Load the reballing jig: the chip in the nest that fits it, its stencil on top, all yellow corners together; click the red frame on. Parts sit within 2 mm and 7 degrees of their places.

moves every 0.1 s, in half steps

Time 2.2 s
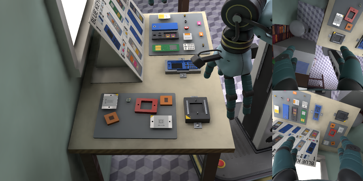C546 R503605457500600500523500403112t519434631i519566631m481566631r481434631e519563531 L542628374500600500477500597112t519566631i519434631m481434631r481566631e609599346

R501500504 L501498502
hold
hold
R503498501 L503500503
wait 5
L499498503t500499500i500501500m500501500r500499500
L490500508500506500500t500488500i500512500m500512500r500488500
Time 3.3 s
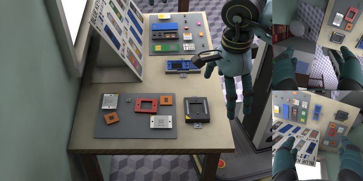C546 R503604457500600500523500403112t519434631i519566631m481566631r481434631e519563531 L543628374500600500477500597112t519566631i519434631m481434631r481566631e609599346

L475506513500512500500
R501500504 L450514526498524501500t500489500i500511500m500511500r500489500e454456503
L425522534498534501500t500489500i500511500m500511500r500489500e435440507
L409530543500542500500t500489497i500511499m500511499r500489499
L403534545501546502500t500489491i500511494m500511494r500489494
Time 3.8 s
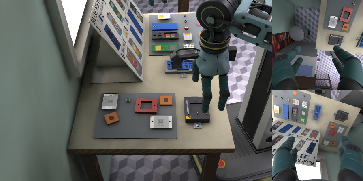C546 R503605457500600500523500403112t519434631i519566631m481566631r481434631e519563531 L531631379501600499495501600078t519546631i519452631m481452631r481548631e599589347

L405538543501546502500t500485484i500512488m500512488r500488488
L408540542501546504500t500485484i500516483m500516483r500484483
L408544542501546504500t500489488i500514485m500514485r500486485
L408546542501546504500t500496495i500510489m500510489r500490489
L410550541501546504500t500498497i500503495m500503495r500497495
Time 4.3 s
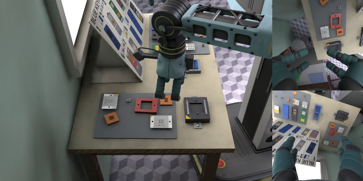C546 R503605457500600500523500403112t519434631i519566631m481566631r481434631e519563531 L510641388501600500529500596039t519527611i519472613m481472613r481528613e578581354

L412552540501546502500i500502497m500502497r500498497e409500543
L414556540501546504500t500495498i500506498m500507498r500494498e412506547
L414558540501546504500t500499500i500501500m500501500r500499500
L415562537499546504500t500501500i500499500m500499500r500501500
L419564536499546503500
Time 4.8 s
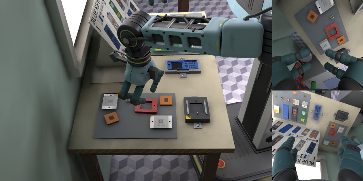C546 R503605457500600500523500403112t519434631i519566631m481566631r481434631e519563531 L491653396501600500560499580033t519525610i519475610m481476610r481525610e559583364

L421568535499546503500
L425570534501546502500
L427574533501546504500
L432578531501544504500
L439578527501542504500
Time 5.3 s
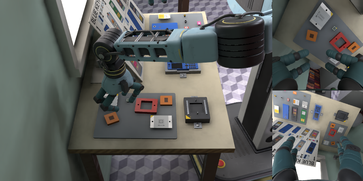C546 R503605457500600500523500403112t519434631i519566631m481566631r481434631e519563531 L475669403501600500583499556035t519526610i519474610m481474610r481526610e544594377

L451572523499538503500
L465556516499530503500
L480540511499520503500e484528535
L491520505
L499508503501504502500
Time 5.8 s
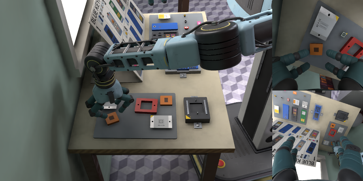C546 R503605457500600500523500403112t519434631i519566631m481566631r481434631e519563531 L467681406501600500593499538035t519526610i519474610m481474610r481526610e538603386

L500500500501502502500
hold
hold
L501514502
L499530503
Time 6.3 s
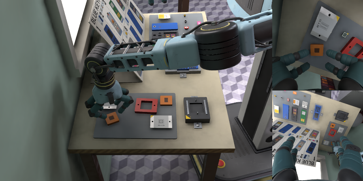C546 R503605457500600500523500403112t519434631i519566631m481566631r481434631e519563531 L467681406500600500593500537035t519526610i519474610m481474610r481526610e538603386

L499542503
L498542501
L500536500
L501526502
hold
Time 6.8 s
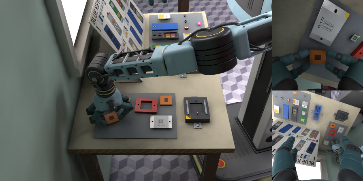C546 R503605457500600500523500403112t519434631i519566631m481566631r481434631e519563531 L466690406500600500593500537035t519526610i519474610m481474610r481526610e537609389

L503504501
hold
Li500505499m500504499r500495499
Lt500498499i500503499m500503499r500497499
Lt500497498i500504498m500505498r500496498
hold
L503500501500502500500m500503499
Lt500496499i500504498m500504498r500496498
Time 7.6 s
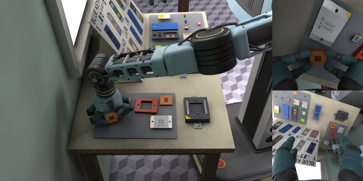C546 R503605457500600500523500403112t519434631i519566631m481566631r481434631e519563531 L466690406500600500593500537029t519523608i519478609m481478609r481523609e537609389

Li500504498m500504498r500495498
L503496501t500496499i500504498m500504498r500495498
L502492499i500505497m500505497r500494497
L502482499t500495498i500506497m500506497
L504474501i500507497r500493497
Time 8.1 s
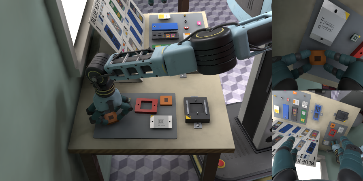C546 R503605457500600500523500403112t519434631i519566631m481566631r481434631e519563531 L466689406500600500593500536027t519522608i519478608m481478608r481522608e537609389

L504466501t500494497i500507496m500507496r500492496
L503464501i500508496m500508496
L503474501i500509495m500509495r500491495
hold
Lt500493496i500510494m500510494r500490494
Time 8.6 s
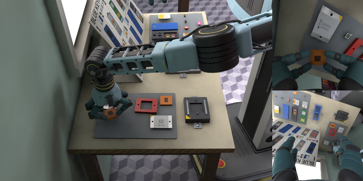C546 R503605457500600500523500403112t519434631i519566631m481566631r481434631e519563531 L466684406500600500593500536027t519522608i519478608m481478609r481522608e537606387

hold
Lt500492495i500512493m500512493r500489493
hold
L503498501t500491495i500513492m500513492r500488492
hold
L505496503
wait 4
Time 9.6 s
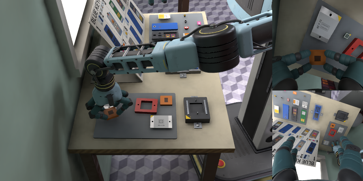C546 R503605457500600500523500403112t519434631i519566631m481566631r481434631e519563531 L466683406500600500593500536027t519522608i519478608m481478609r481522608e537605387

L518492502500502500500e506484487
L539484504498506501500e518470466
L580476507498512501500e537450435
L616474507500518500500e554446416
L641476511502522499500e569450409
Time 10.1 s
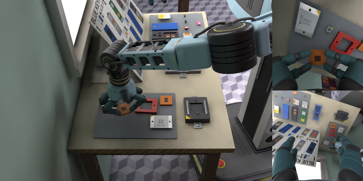C546 R503605457500600500523500403112t519434631i519566631m481566631r481434631e519563531 L480680407499600499596501529027t519522608i519478608m481478609r481522608e543598377

L652482512502524499500e574456418
L652490512501526497500
L652494514501526497500
L652500514501526496500e572504440
L650504513501524496500e574514443
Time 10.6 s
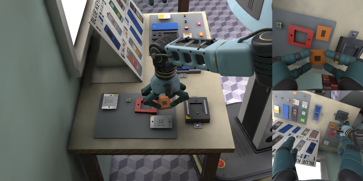C546 R503605457500600500523500403112t519434631i519566631m481566631r481434631e519563531 L513678410499600500599501510027t519522608i519478608m481478609r481522608e560591361

L642510513501522496500e568530452
L626512510499520498500e566532457
L596514510499516498500e549530469
L563512506499510498500
L534508506499506498500
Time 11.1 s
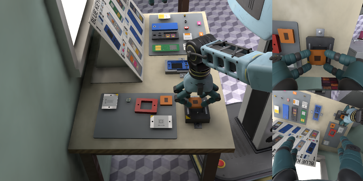C546 R503605457500600500523500403112t519434631i519566631m481566631r481434631e519563531 L534681411499600500600501498027t519522608i519478608m481478609r481522608e573597352

hold
L505500503
hold
hold
L502506499
L502514499499502498500
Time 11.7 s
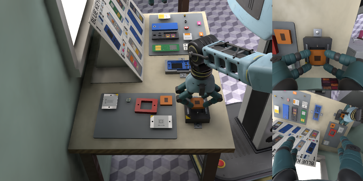C546 R503605457500600500523500403112t519434631i519566631m481566631r481434631e519563531 L535682411500600500600500497027t519522608i519478608m481478609r481522608e573597352

L502520499
L502520499
L500518500e499520498
L503514501t500493497i500508498m500506499r500493499e501520497
L503508501t500502503i500494507m500494507r500505507e503518497
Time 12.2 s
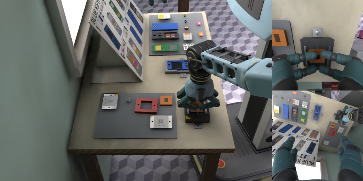C546 R503605457500600500523500403112t519434631i519566631m481566631r481434631e519563531 L535686411500600500600500496005t519513606i519491602m481491602r481509602e572601352

Lm500492507r500507507
L501502502t500505503
Lt500505504
L501500502t500505504i500496503
Lt500505504i500496503
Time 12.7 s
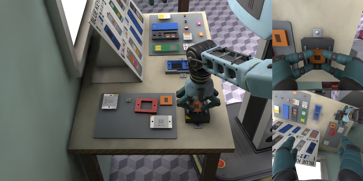C546 R503605457500600500523500403112t519434631i519566631m481566631r481434631e519563531 L535685411500600500600500496015t519516608i519484608m481483609r481517609e573601352

Li500496503
Lt500504503
Li500496502
hold
Li500497502
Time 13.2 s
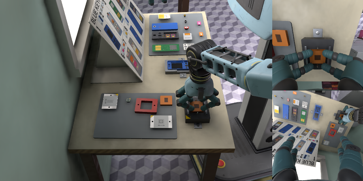C546 R503605457500600500523500403112t519434631i519566631m481566631r481434631e519563531 L535685411500600500600500496019t518518609i519482609m481483609r481517609e573601352

hold
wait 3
L504506499
L504506499498502501500i500499502
L503506497
Lt500499499i500501500
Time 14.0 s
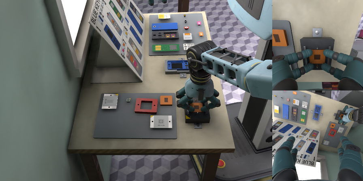C546 R503605457500600500523500403112t519434631i519566631m481566631r481434631e519563531 L535686411500600500600500496022t519520611i519481611m481483609r481517609e573602352

L501498497500502500500t500498499i500502499
Lt500497498
Li500501499
hold
hold
L501502504
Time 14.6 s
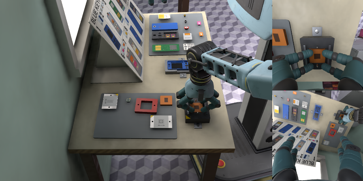C546 R503605457500600500523500403112t519434631i519566631m481566631r481434631e519563531 L535686410500600500600500495018t518517609i519483609m481483609r481517609e573602351

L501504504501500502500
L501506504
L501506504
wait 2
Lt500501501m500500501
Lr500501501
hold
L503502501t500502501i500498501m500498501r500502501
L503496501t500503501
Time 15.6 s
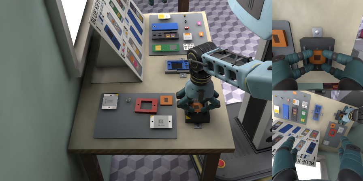C546 R503605457500600500523500403112t519434631i519566631m481566631r481434631e519563531 L535687411500600500600500495017t518517608i519483609m481483609r481517608e573602351

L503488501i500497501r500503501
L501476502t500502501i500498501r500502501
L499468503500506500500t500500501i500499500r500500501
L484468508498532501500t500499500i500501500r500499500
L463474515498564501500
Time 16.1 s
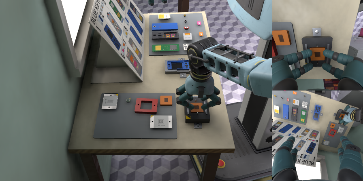C546 R503605457500600500523500403112t519434631i519566631m481566631r481434631e519563531 L535682411499600500599501489021t519519610i519481609m481482609r481518610e574600351

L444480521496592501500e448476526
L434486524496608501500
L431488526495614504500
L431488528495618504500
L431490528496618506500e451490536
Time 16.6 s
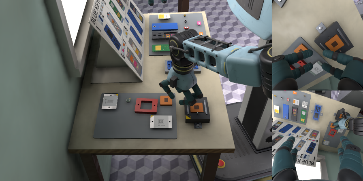C546 R503605457500600500523500403112t519434631i519566631m481566631r481434631e519563531 L521679415498600498564500423020t518518609i519482609m481481609r481518609e562597358

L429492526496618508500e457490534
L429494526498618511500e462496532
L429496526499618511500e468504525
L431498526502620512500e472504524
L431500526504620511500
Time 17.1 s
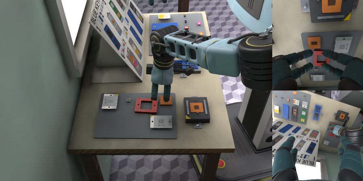C546 R503605457500600500523500403112t519434631i519566631m481566631r481434631e519563531 L505678421491600502481500402020t518518609i519482609m481481609r481518609e554596364

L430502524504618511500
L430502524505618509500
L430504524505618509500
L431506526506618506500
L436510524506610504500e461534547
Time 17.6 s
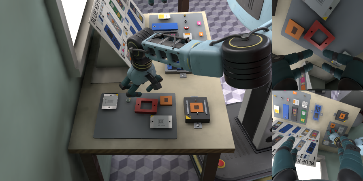C546 R503605457500600500523500403112t519434631i519566631m481566631r481434631e519563531 L489679426493599514412500453020t518518609i519482609m481481609r481518609e548601370

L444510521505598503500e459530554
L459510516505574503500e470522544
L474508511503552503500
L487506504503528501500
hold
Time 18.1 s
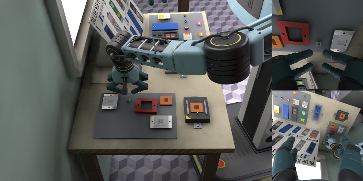C546 R503605457500600500523500403112t519434631i519566631m481566631r481434631e519562531 L480681430501598519400500505020t518518609i519482609m481481609r481518609e542606379

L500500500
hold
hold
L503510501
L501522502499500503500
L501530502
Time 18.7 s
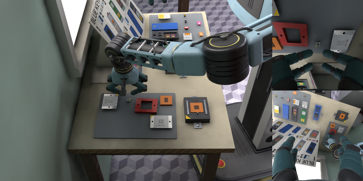C546 R503605457500600500523500403112t519434631i519566631m481566631r481434631e519562531 L480683430501598519400500506020t518518609i519482609m481481609r481518609e541607379

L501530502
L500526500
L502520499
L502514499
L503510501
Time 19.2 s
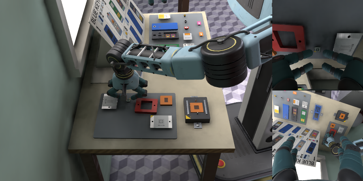C546 R503605457500600500523500403112t519434631i519566631m481566631r481434631e519562531 L480688430501598519400499506020t518518609i519482609m481481609r481518609e541610380

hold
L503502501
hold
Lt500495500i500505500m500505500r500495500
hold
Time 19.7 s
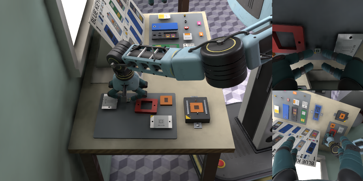C546 R503605457500600500523500403112t519434631i519566631m481566631r481434631e519562531 L480689430500598519400499506015t519516609i519484609m481484609r481516609e541610381

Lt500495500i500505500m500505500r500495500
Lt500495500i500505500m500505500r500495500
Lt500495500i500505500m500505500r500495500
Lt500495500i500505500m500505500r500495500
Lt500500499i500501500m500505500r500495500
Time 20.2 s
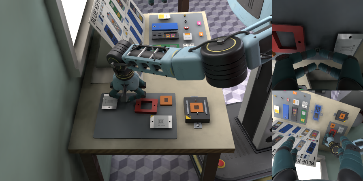C546 R503605457500600500523500403112t519434631i519566631m481566631r481434631e519562531 L480689430500598519400499506005t519510610i519489610m481491609r481509609e541610381

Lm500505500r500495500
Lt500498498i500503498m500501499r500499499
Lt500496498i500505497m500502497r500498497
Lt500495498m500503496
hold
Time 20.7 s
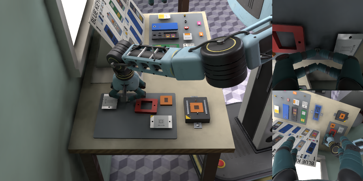C546 R503605457500600500523500403112t519434631i519566631m481566631r481434631e519562531 L480689430500598519400499506005t519510610i519489610m481493608r481506608e541610381

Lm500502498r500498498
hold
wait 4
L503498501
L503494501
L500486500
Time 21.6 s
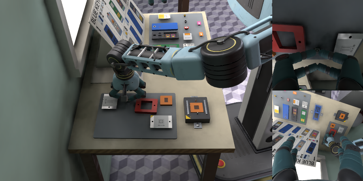C546 R503605457500600500523500403112t519434631i519566631m481566631r481434631e519562531 L480689430500598519400499506005t519509609i519489610m481493608r481506608e541610381

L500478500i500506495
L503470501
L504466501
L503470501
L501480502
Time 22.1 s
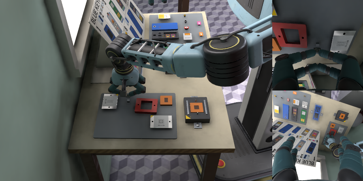C546 R503605457500600500523500403112t519434631i519566631m481566631r481434631e519562531 L480683430500598519400499506005t519509609i519489610m481493608r481506608e542608379

hold
L503496501
hold
hold
L509494497500486500500e504492492
L519490494501468497500e511482482
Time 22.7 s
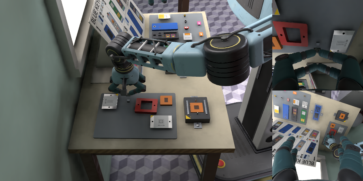C546 R503605457500600500523500403112t519434631i519566631m481566631r481434631e519562531 L480682430500598519400499502005t519509609i519489610m481493608r481506608e542607379

L537484485501438497500
L552480478500414500500
L565482474500398500500t500497499i500507495
L571484472500390500500e549468445
L571488472502388499500e546468455
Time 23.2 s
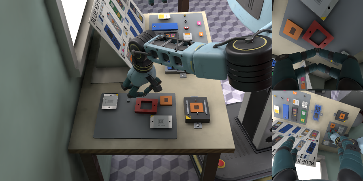C546 R503605457500600500523500403112t519434631i519566631m481566631r481434631e519563531 L492678425488598515421499439005t519510611i519489609m481493608r481506608e550600368

L571490472502388499500
L571492472499388498500
L571494472499388498500
L571496472499388498500
L571498472500388500500e527496480
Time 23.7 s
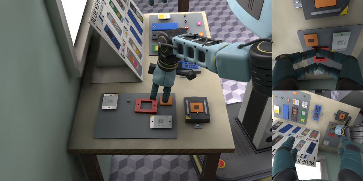C546 R503605457500600500523500403112t519434631i519566631m481566631r481434631e519563531 L507677418481598502492500400004t519510611i519490609m481493608r481506608e559596360

L571500472499388498500e522498484
L569500472499388498500e517500488
L569502472499388498500t500496496i500505497e518506485
L569504472500388500500e517506488
L571506472500388500500
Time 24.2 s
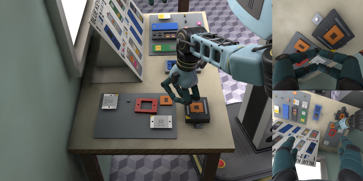C546 R503605457500600500523500403112t519434631i519566631m481566631r481434631e519563531 L522677411486598487569501427005t519510610i519489609m481493608r481506608e564597356

L569508472499388498500
L565510474499394498500
L557510476499406498500
L543510483497428499500
L528508490497452499500
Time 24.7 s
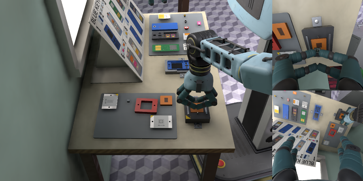C546 R503605457500600500523500403112t519434631i519566631m481566631r481434631e519563531 L534680406498598481599500489005t519510609i519489610m481493608r481506608e570600353

L515504495500474500500
hold
hold
hold
L501508502
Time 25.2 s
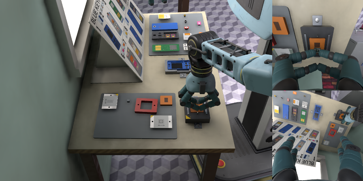C546 R503605457500600500523500403112t519434631i519566631m481566631r481434631e519563531 L535680405499598481600500496005t519510609i519489610m481493608r481506608e571601353

L501516502497502499500
L501520502e485500507
L501520504
L501518502
L501514502
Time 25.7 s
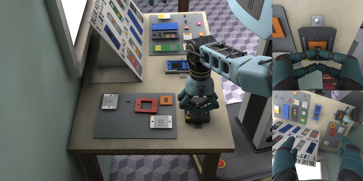C546 R503605457500600500523500403112t519434631i519566631m481566631r481434631e519563531 L535684406500598480600500496005t519510609i519489610m481493608r481506608e568602354

L503512501
L503508501
L503506501
hold
hold
Lt500497499i500505497m500501499
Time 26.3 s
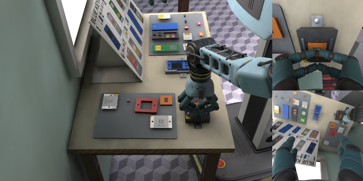C546 R503605457500600500523500403112t519434631i519566631m481566631r481434631e519563531 L535686405499598481600500495005t519510609i519489609m481493608r481506608e568602354

Lt500499500i500502500r500499500
Lt500501500i500499500m500499500r500501500
Lt500504500i500496500m500497500r500503500
Lt500506500i500494500m500495500r500505500
Lt500507501i500492501m500493501r500508501
Lt500507501i500493501m500494501
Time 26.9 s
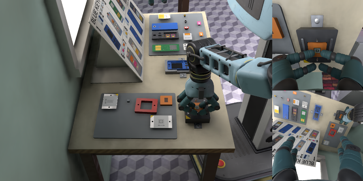C546 R503605457500600500523500403112t519434631i519566631m481566631r481434631e519563531 L535686405499598481600500495012t519514608i519485608m481488608r481511608e568603354

Li500494502
Lt500504501
Li500496502m500499500r500501500
Lt500501500i500500501m500501499r500499499
Lt500498499i500503499m500503498r500497498
Lt500497499i500504499m500504498r500496498
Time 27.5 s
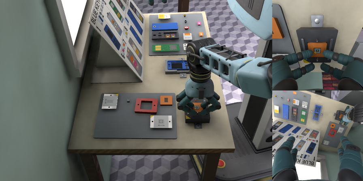C546 R503605457500600500523500403112t519434631i519566631m481566631r481434631e519563531 L535686405499598481600500495018t519518608i519483608m481486608r481514608e568603354

hold
L501498502
L501494502t500499500i500502500
L501488502m500499500r500501500
L501478502t500501502i500498502m500496502r500505502
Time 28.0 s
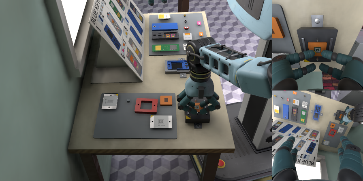C546 R503605457500600500523500403112t519434631i519566631m481566631r481434631e519563531 L535685405499598481600500495013t519515607i519486607m481488607r481512607e568602354

L501470502500504500500t500507502i500492502m500490502r500510502
L487468498502528499500t500514506i500484506m500483506r500517506
L471470495504558499500
L453476491506584498500m500491504
L444484490508598497500e515482493
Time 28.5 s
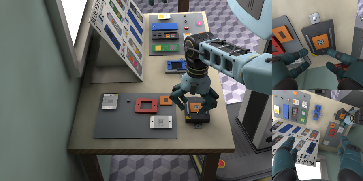C546 R503605457500600500523500403112t519434631i519566631m481566631r481434631e519563531 L529679404494599484592499461042t519529614i519471613m481472613r481529613e571600353

L437490488511604494500
L437496488512608492500
L434502486511608488500
L437506488509608489500
L441512488504600488500
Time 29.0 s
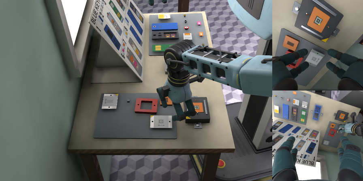C546 R503605457500600500523500403112t519434631i519566631m481566631r481434631e519563531 L515679402495600498537500407042t519529614i519471613m481471614r481529613e570598353

L449514492503590490500e461500522
L462516494501570491500
L476512498501548496500
L489506499499526498500
L498502501
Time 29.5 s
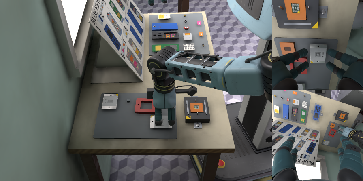C546 R503605457500600500523500403112t519434631i519566631m481566631r481434631e519563531 L508682400500600500496500400042t519529614i519471613m481471614r481529613e564599356

hold
L503500501500500500500
hold
hold
L500510500
L498524501500502500500
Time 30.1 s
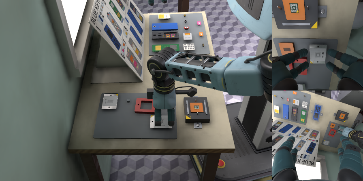C546 R503605457500600500523500403112t519434631i519566631m481566631r481434631e519563531 L508683400500600500495500400042t519529614i519471613m481471614r481529613e564599356

L498534501
L500536500
L502528499
L503522501
hold
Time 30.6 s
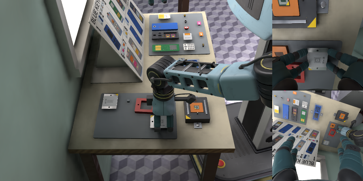C546 R503605457500600500523500403112t519434631i519566631m481566631r481434631e519563531 L508690400500600500494500400042t519530614i519471613m481471613r481529613e563602357

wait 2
Lt500499500i500501500m500501500r500499500
Lt500497499i500505499m500505499r500495499
Lt500496499i500506498m500506498r500494498
hold
Lt500497498i500505498m500505498r500495498
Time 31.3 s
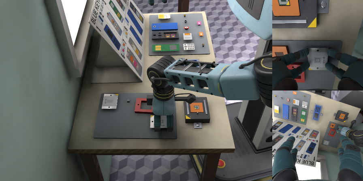C546 R503605457500600500523500403112t519434631i519566631m481566631r481434631e519563531 L508689400500600500494500400037t519527613i519474612m481474612r481526612e562602357

Lt500496498i500504498m500505498r500496498
Lt500497498i500505498m500504498r500495497
L502500499t500497498m500505497r500494497
L502494499i500506497
L503484501
L503474501
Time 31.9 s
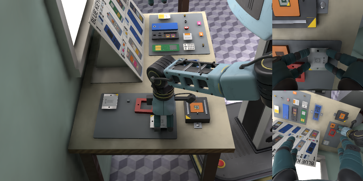C546 R503605457500600500523500403112t519434631i519566631m481566631r481434631e519563531 L508688400500600500494500400034t519526611i519475611m481475611r481526611e563602357

L503466501
L501466502
L501474502
hold
hold
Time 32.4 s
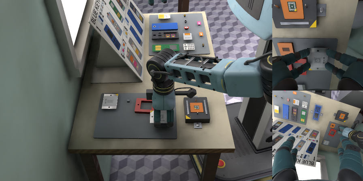C546 R503605457500600500523500403112t519434631i519566631m481566631r481434631e519563531 L508683400500600500494500400034t519526611i519475611m481475611r481526611e564600356

hold
L508492506500486500500
L518484509500468500500e504490499
L535474518500436500500e515482493
L553470526500408500500
L566474533498388501500
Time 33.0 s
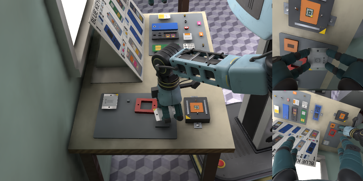C546 R503605457500600500523500403112t519434631i519566631m481566631r481434631e519563531 L513680402500600500526500403034t519526611i519475611m481475611r481526611e567598355

L574482536500382500500
L576492538500380500500
L576498538500382500500e520504489
L571506535500388500500e513504494
L563512529500398500500e509506495
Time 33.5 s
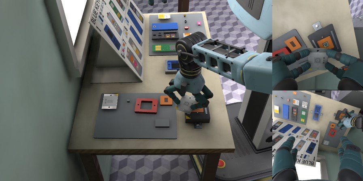C546 R503605457500600500523500403112t519434631i519566631m481566631r481434631e519563531 L528678410499600499591500458034t519526611i519475611m481475611r481526611e572598352

L548516524502422499500
L531514517502446499500
L516508509502472499500
hold
hold
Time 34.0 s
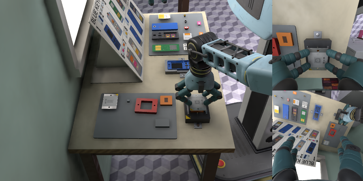C546 R503605457500600500523500403112t519434631i519566631m481566631r481434631e519563531 L535681413500600500600500496034t519526611i519475611m481475611r481526611e573600352

hold
L500508500
L500516500
L500520500
L503520501
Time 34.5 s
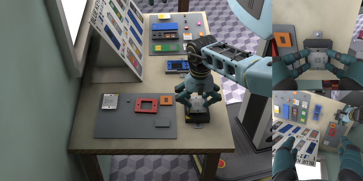C546 R503605457500600500523500403112t519434631i519566631m481566631r481434631e519563531 L535683413500600500600500496034t519526611i519475611m481475611r481526611e572601352

L503516501
L501514502
L501512502
L503510501
hold
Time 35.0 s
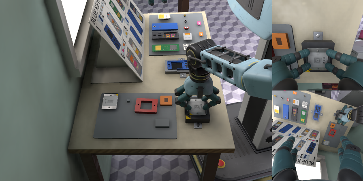C546 R503605457500600500523500403112t519434631i519566631m481566631r481434631e519563531 L535686413500600500600500496034t519526611i519475611m481475611r481526611e571602352

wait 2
L503498501t500498500i500503499m500503499r500497499
L503496501t500500501i500501500m500501500r500500501
Lt500501501i500499501m500499501r500501501
L501496502t500502502i500498502m500498502r500502502
L501492502
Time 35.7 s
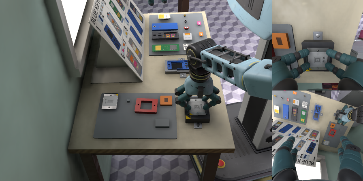C546 R503605457500600500523500403112t519434631i519566631m481566631r481434631e519563531 L535685413500600500600500496036t519526612i519474612m481474612r481527612e572602352

L501486502
L503478501
L503470501t500501500i500499500m500499500r500501500
L501466502m500498500
L501466502i500498500r500501500
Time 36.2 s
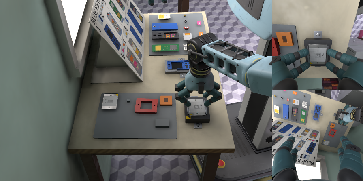C546 R503605457500600500523500403112t519434631i519566631m481566631r481434631e519563531 L535680413500600500600500496039t519528613i519473613m481472613r481528613e573601351

L503476501
hold
hold
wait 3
L499500503
hold
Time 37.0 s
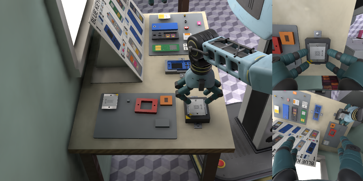C546 R503605457500600500523500403112t519434631i519566631m481566631r481434631e519563531 L535678413500600500600500496040t519528613i519471613m481472613r481528613e574600351

hold
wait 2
Lt500502502i500498502m500498502r500502502
Lt500510510i500490510m500490510r500510510
Lt500523516i500477517m500476517r500524517
Lt500530514i500469515m500469515r500531515
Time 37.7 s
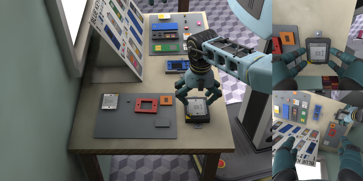C546 R503605457500600500523500403112t519434631i519566631m481566631r481434631e519563531 L535678413500600500600500496063t519540624i519461623m481461623r481539623e574600351

Lt500524508i500474509m500474509r500526509
Lt500515501i500484502m500484502r500516502
Lt500506500i500493500
Li500497500m500497500
hold
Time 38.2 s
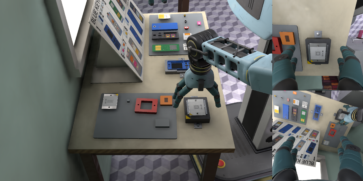C546 R503605457500600500523500403112t519434631i519566631m481566631r481434631e519563531 L535678413500600500600500496112t518566631i519434631m481434631r481565631e574600351

L494496502498492501500t500488500i500512500m500513500r500488500
L484490503498478501500m500512500e485490507
L462486506500454500500t500489500i500511500m500511500r500489500e473486513
L434482510500426500500t500489500i500511500m500511500r500489500
L410484514500404500500t500499500i500502500m500502500r500498500
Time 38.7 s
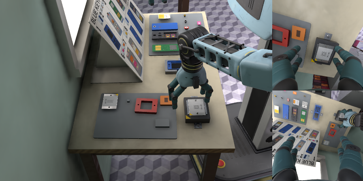C546 R503605457500600500523500403112t519434631i519566631m481566631r481434631e519563531 L527676413500600500596500527083t519549632i519449632m481450632r481550631e570598353

L398488516500392500500t500496500i500508501m500508501r500493501
L395494514501388502500t500496500i500504500m500504500r500496500e433498546
L395500514499388503500t500496499m500503499
L400506515499392503500t500497499i500502499m500502499r500498499
L408512514499400503500t500497500i500504500m500504500r500496500
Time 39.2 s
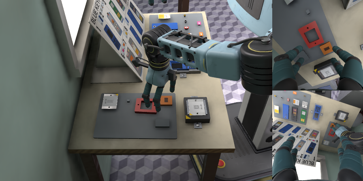C546 R503605457500600500523500403112t519434631i519566631m481566631r481434631e519563531 L504676416501600500546500589074t519545631i519454631m481454631r481545631e555598363

L425516510499416503500t500500501i500501500m500501500r500499500
L448514507499440504500
L470510504499464504500t500501500
L486506503
L496502501501494502500
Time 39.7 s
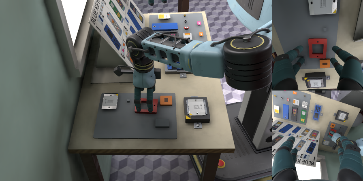C546 R503605457500600500523500403112t519434631i519566631m481566631r481434631e519563531 L495678418500600499512500599074t519545631i519455632m481455631r481544632e549601369

hold
hold
L503512501e494502506
L503524501e494508506
L503534501500502500500e491514510
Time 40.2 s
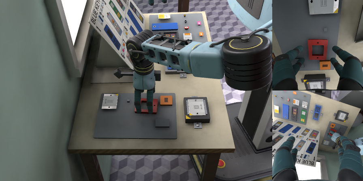C546 R503605457500600500523500403112t519434631i519566631m481566631r481434631e519562531 L495681418500600500512500599074t519545631i519455632m481455631r481544632e549601369

L501534502e494518506
L503528501e494516506
L503522501e494512506
hold
hold
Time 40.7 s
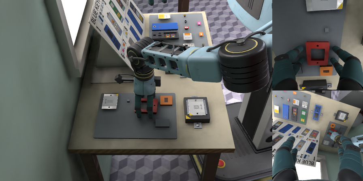C546 R503605457500600500523500403112t519434631i519566631m481566631r481434631e519563531 L495686418500600500512500599074t519545631i519455632m481455631r481544632e548604370

hold
Lt500494500i500505500m500506500r500495500
Lt500488500i500511500m500512500r500489500
Lt500488500
Lt500499500i500501500m500501500r500499500
Lt500490498i500515497m500516497r500485497
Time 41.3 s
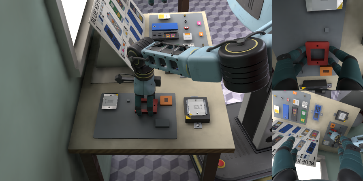C546 R503605457500600500523500403112t519434631i519566631m481566631r481434631e519563531 L495686418500600500512500599057t519536631i519463632m481463631r481537632e548604370

Lt500477494i500535489m500536489r500465489
Lt500465487i500550477m500550476r500450477
Lt500467488
hold
Lm500549476
hold
L500494500
L500488500
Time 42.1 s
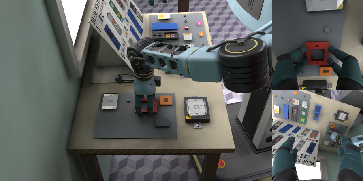C546 R503605457500600500523500403112t519434631i519566631m481566631r481434631e519563531 L495686418500600500512500599052t519533630i519465631m481465631r481534631e548604370

L502480499
L503474501
L503468501
L503466501
L503474501
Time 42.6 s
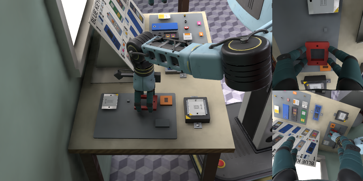C546 R503605457500600500523500403112t519434631i519566631m481566631r481434631e519563531 L495681418500600500512500599052t519533630i519465631m481465631r481534631e549601369

hold
hold
hold
L511490501500514500500
L525480498500530500500
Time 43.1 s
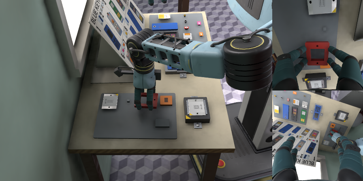C546 R503605457500600500523500403112t519434631i519566631m481566631r481434631e519563531 L495678418500600500516500599052t519533630i519465631m481465631r481534631e549601369

L554468492500560500500e530482471
L580464488500586500500e549478456
L600468483500604500500e562480447
L610478482499612498500e566488450
L613490483499614498500e570496451
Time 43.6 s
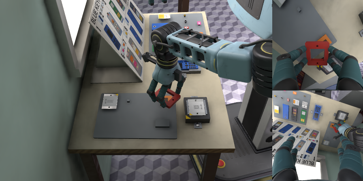C546 R503605457500600500523500403112t519434631i519566631m481566631r481434631e519563531 L513672414499600500574501567052t519533630i519465631m481465631r481534631e560597359

L613498483499612498500e573502454
L605504486499606498500e568506462
L595510487499594498500
L573514490499572496500
L549514494499550496500
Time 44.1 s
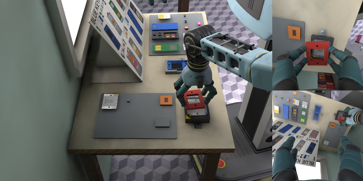C546 R503605457500600500523500403112t519434631i519566631m481566631r481434631e519563531 L533674411499600500600501504052t519533630i519465631m481465631r481534631e575598351

L525510498499528498500
L511504501
hold
hold
L503506501499498498500
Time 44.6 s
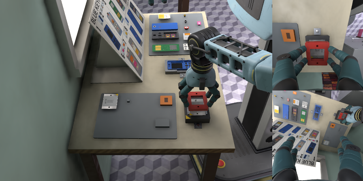C546 R503605457500600500523500403112t519434631i519566631m481566631r481434631e519563531 L535675411500600500600500495052t519533630i519465631m481465631r481534631e577599350

L502516499
L502520499
L503520501
L503518501
L503516501
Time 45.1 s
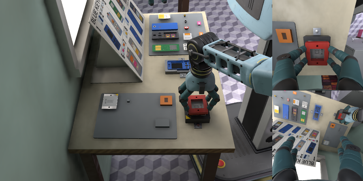C546 R503605457500600500523500403112t519434631i519566631m481566631r481434631e519563531 L535680411501600500600499496052t519533630i519465631m481465631r481534631e575600350

L501512502
L501508502
L503506501
hold
hold
L503506501500500500500
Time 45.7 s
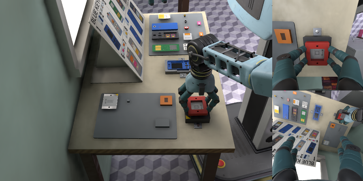C546 R503605457500600500523500403112t519434631i519566631m481566631r481434631e519563531 L535681411500600500600500496052t519533630i519465631m481466631r481534631e575601351

L503512501
L503516501
L503522501
L503522501
L502524499
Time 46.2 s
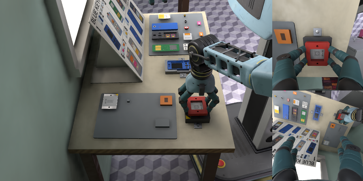C546 R503604457500600500523500403112t519434631i519566631m481566631r481434631e519563531 L535681411499600499600501496052t519533630i519465631m481466631r481534631e575601351

hold
L502522499
L502516499
L502508499
L502502499
L503496501
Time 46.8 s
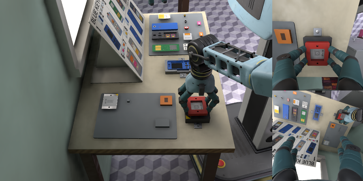C546 R503605457500600500523500403112t519434631i519566631m481566631r481434631e519563531 L535681411500600500600500496052t519533630i519465631m481466631r481534631e575601351

L503496501
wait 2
L503498501t500475493i500539486m500539486r500462486
Lt500491499i500514498m500514498r500486498
Lt500501500i500499500m500499500r500501500
Lt500503500i500497500m500497500r500503500
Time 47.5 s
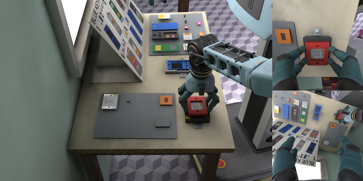C546 R503605457500600500523500403112t519434631i519566631m481566631r481434631e519563531 L535681411500600500600500496055t519534630i519463631m481464631r481535631e575601351

L503492501t500505500i500496500m500496500r500505500
L503484501t500512500i500490500m500490500r500512500e502490499
L503474501t500510501r500510500e504482499
L501468502t500506501i500494500m500494500r500506500e506486498
L501456502i500499500m500498500e506484500
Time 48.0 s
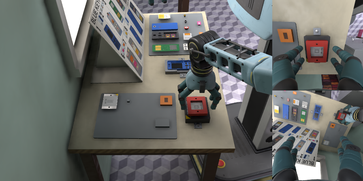C546 R503605457500600500523500403112t519434631i519566631m481566631r481434631e519563531 L535677411500600500600500496076t519546631i519454631m481454631r481546631e576599350

L501444502
L501436502
L503436501
L501448502
L501462502
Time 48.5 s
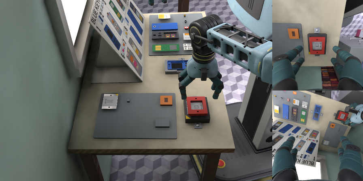C546 R503605457500600500523500403112t519434631i519566631m481566631r481434631e519563531 L535665411500600500600500496076t519546631i519454631m481454631r481546631e579596350

L501478502
hold
hold
hold
hold
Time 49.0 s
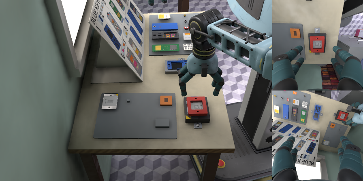C546 R503605457500600500523500403112t519434631i519566631m481566631r481434631e519563531 L535662411500600500600500496076t519546631i519454631m481454631r481546631e579595350

hold
hold
hold
hold
hold
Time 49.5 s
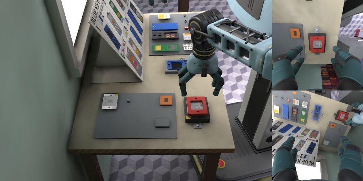C546 R503605457500600500523500403112t519434631i519566631m481566631r481434631e519563531 L535662411500600500600500496076t519546631i519454631m481454631r481546631e579595350

done
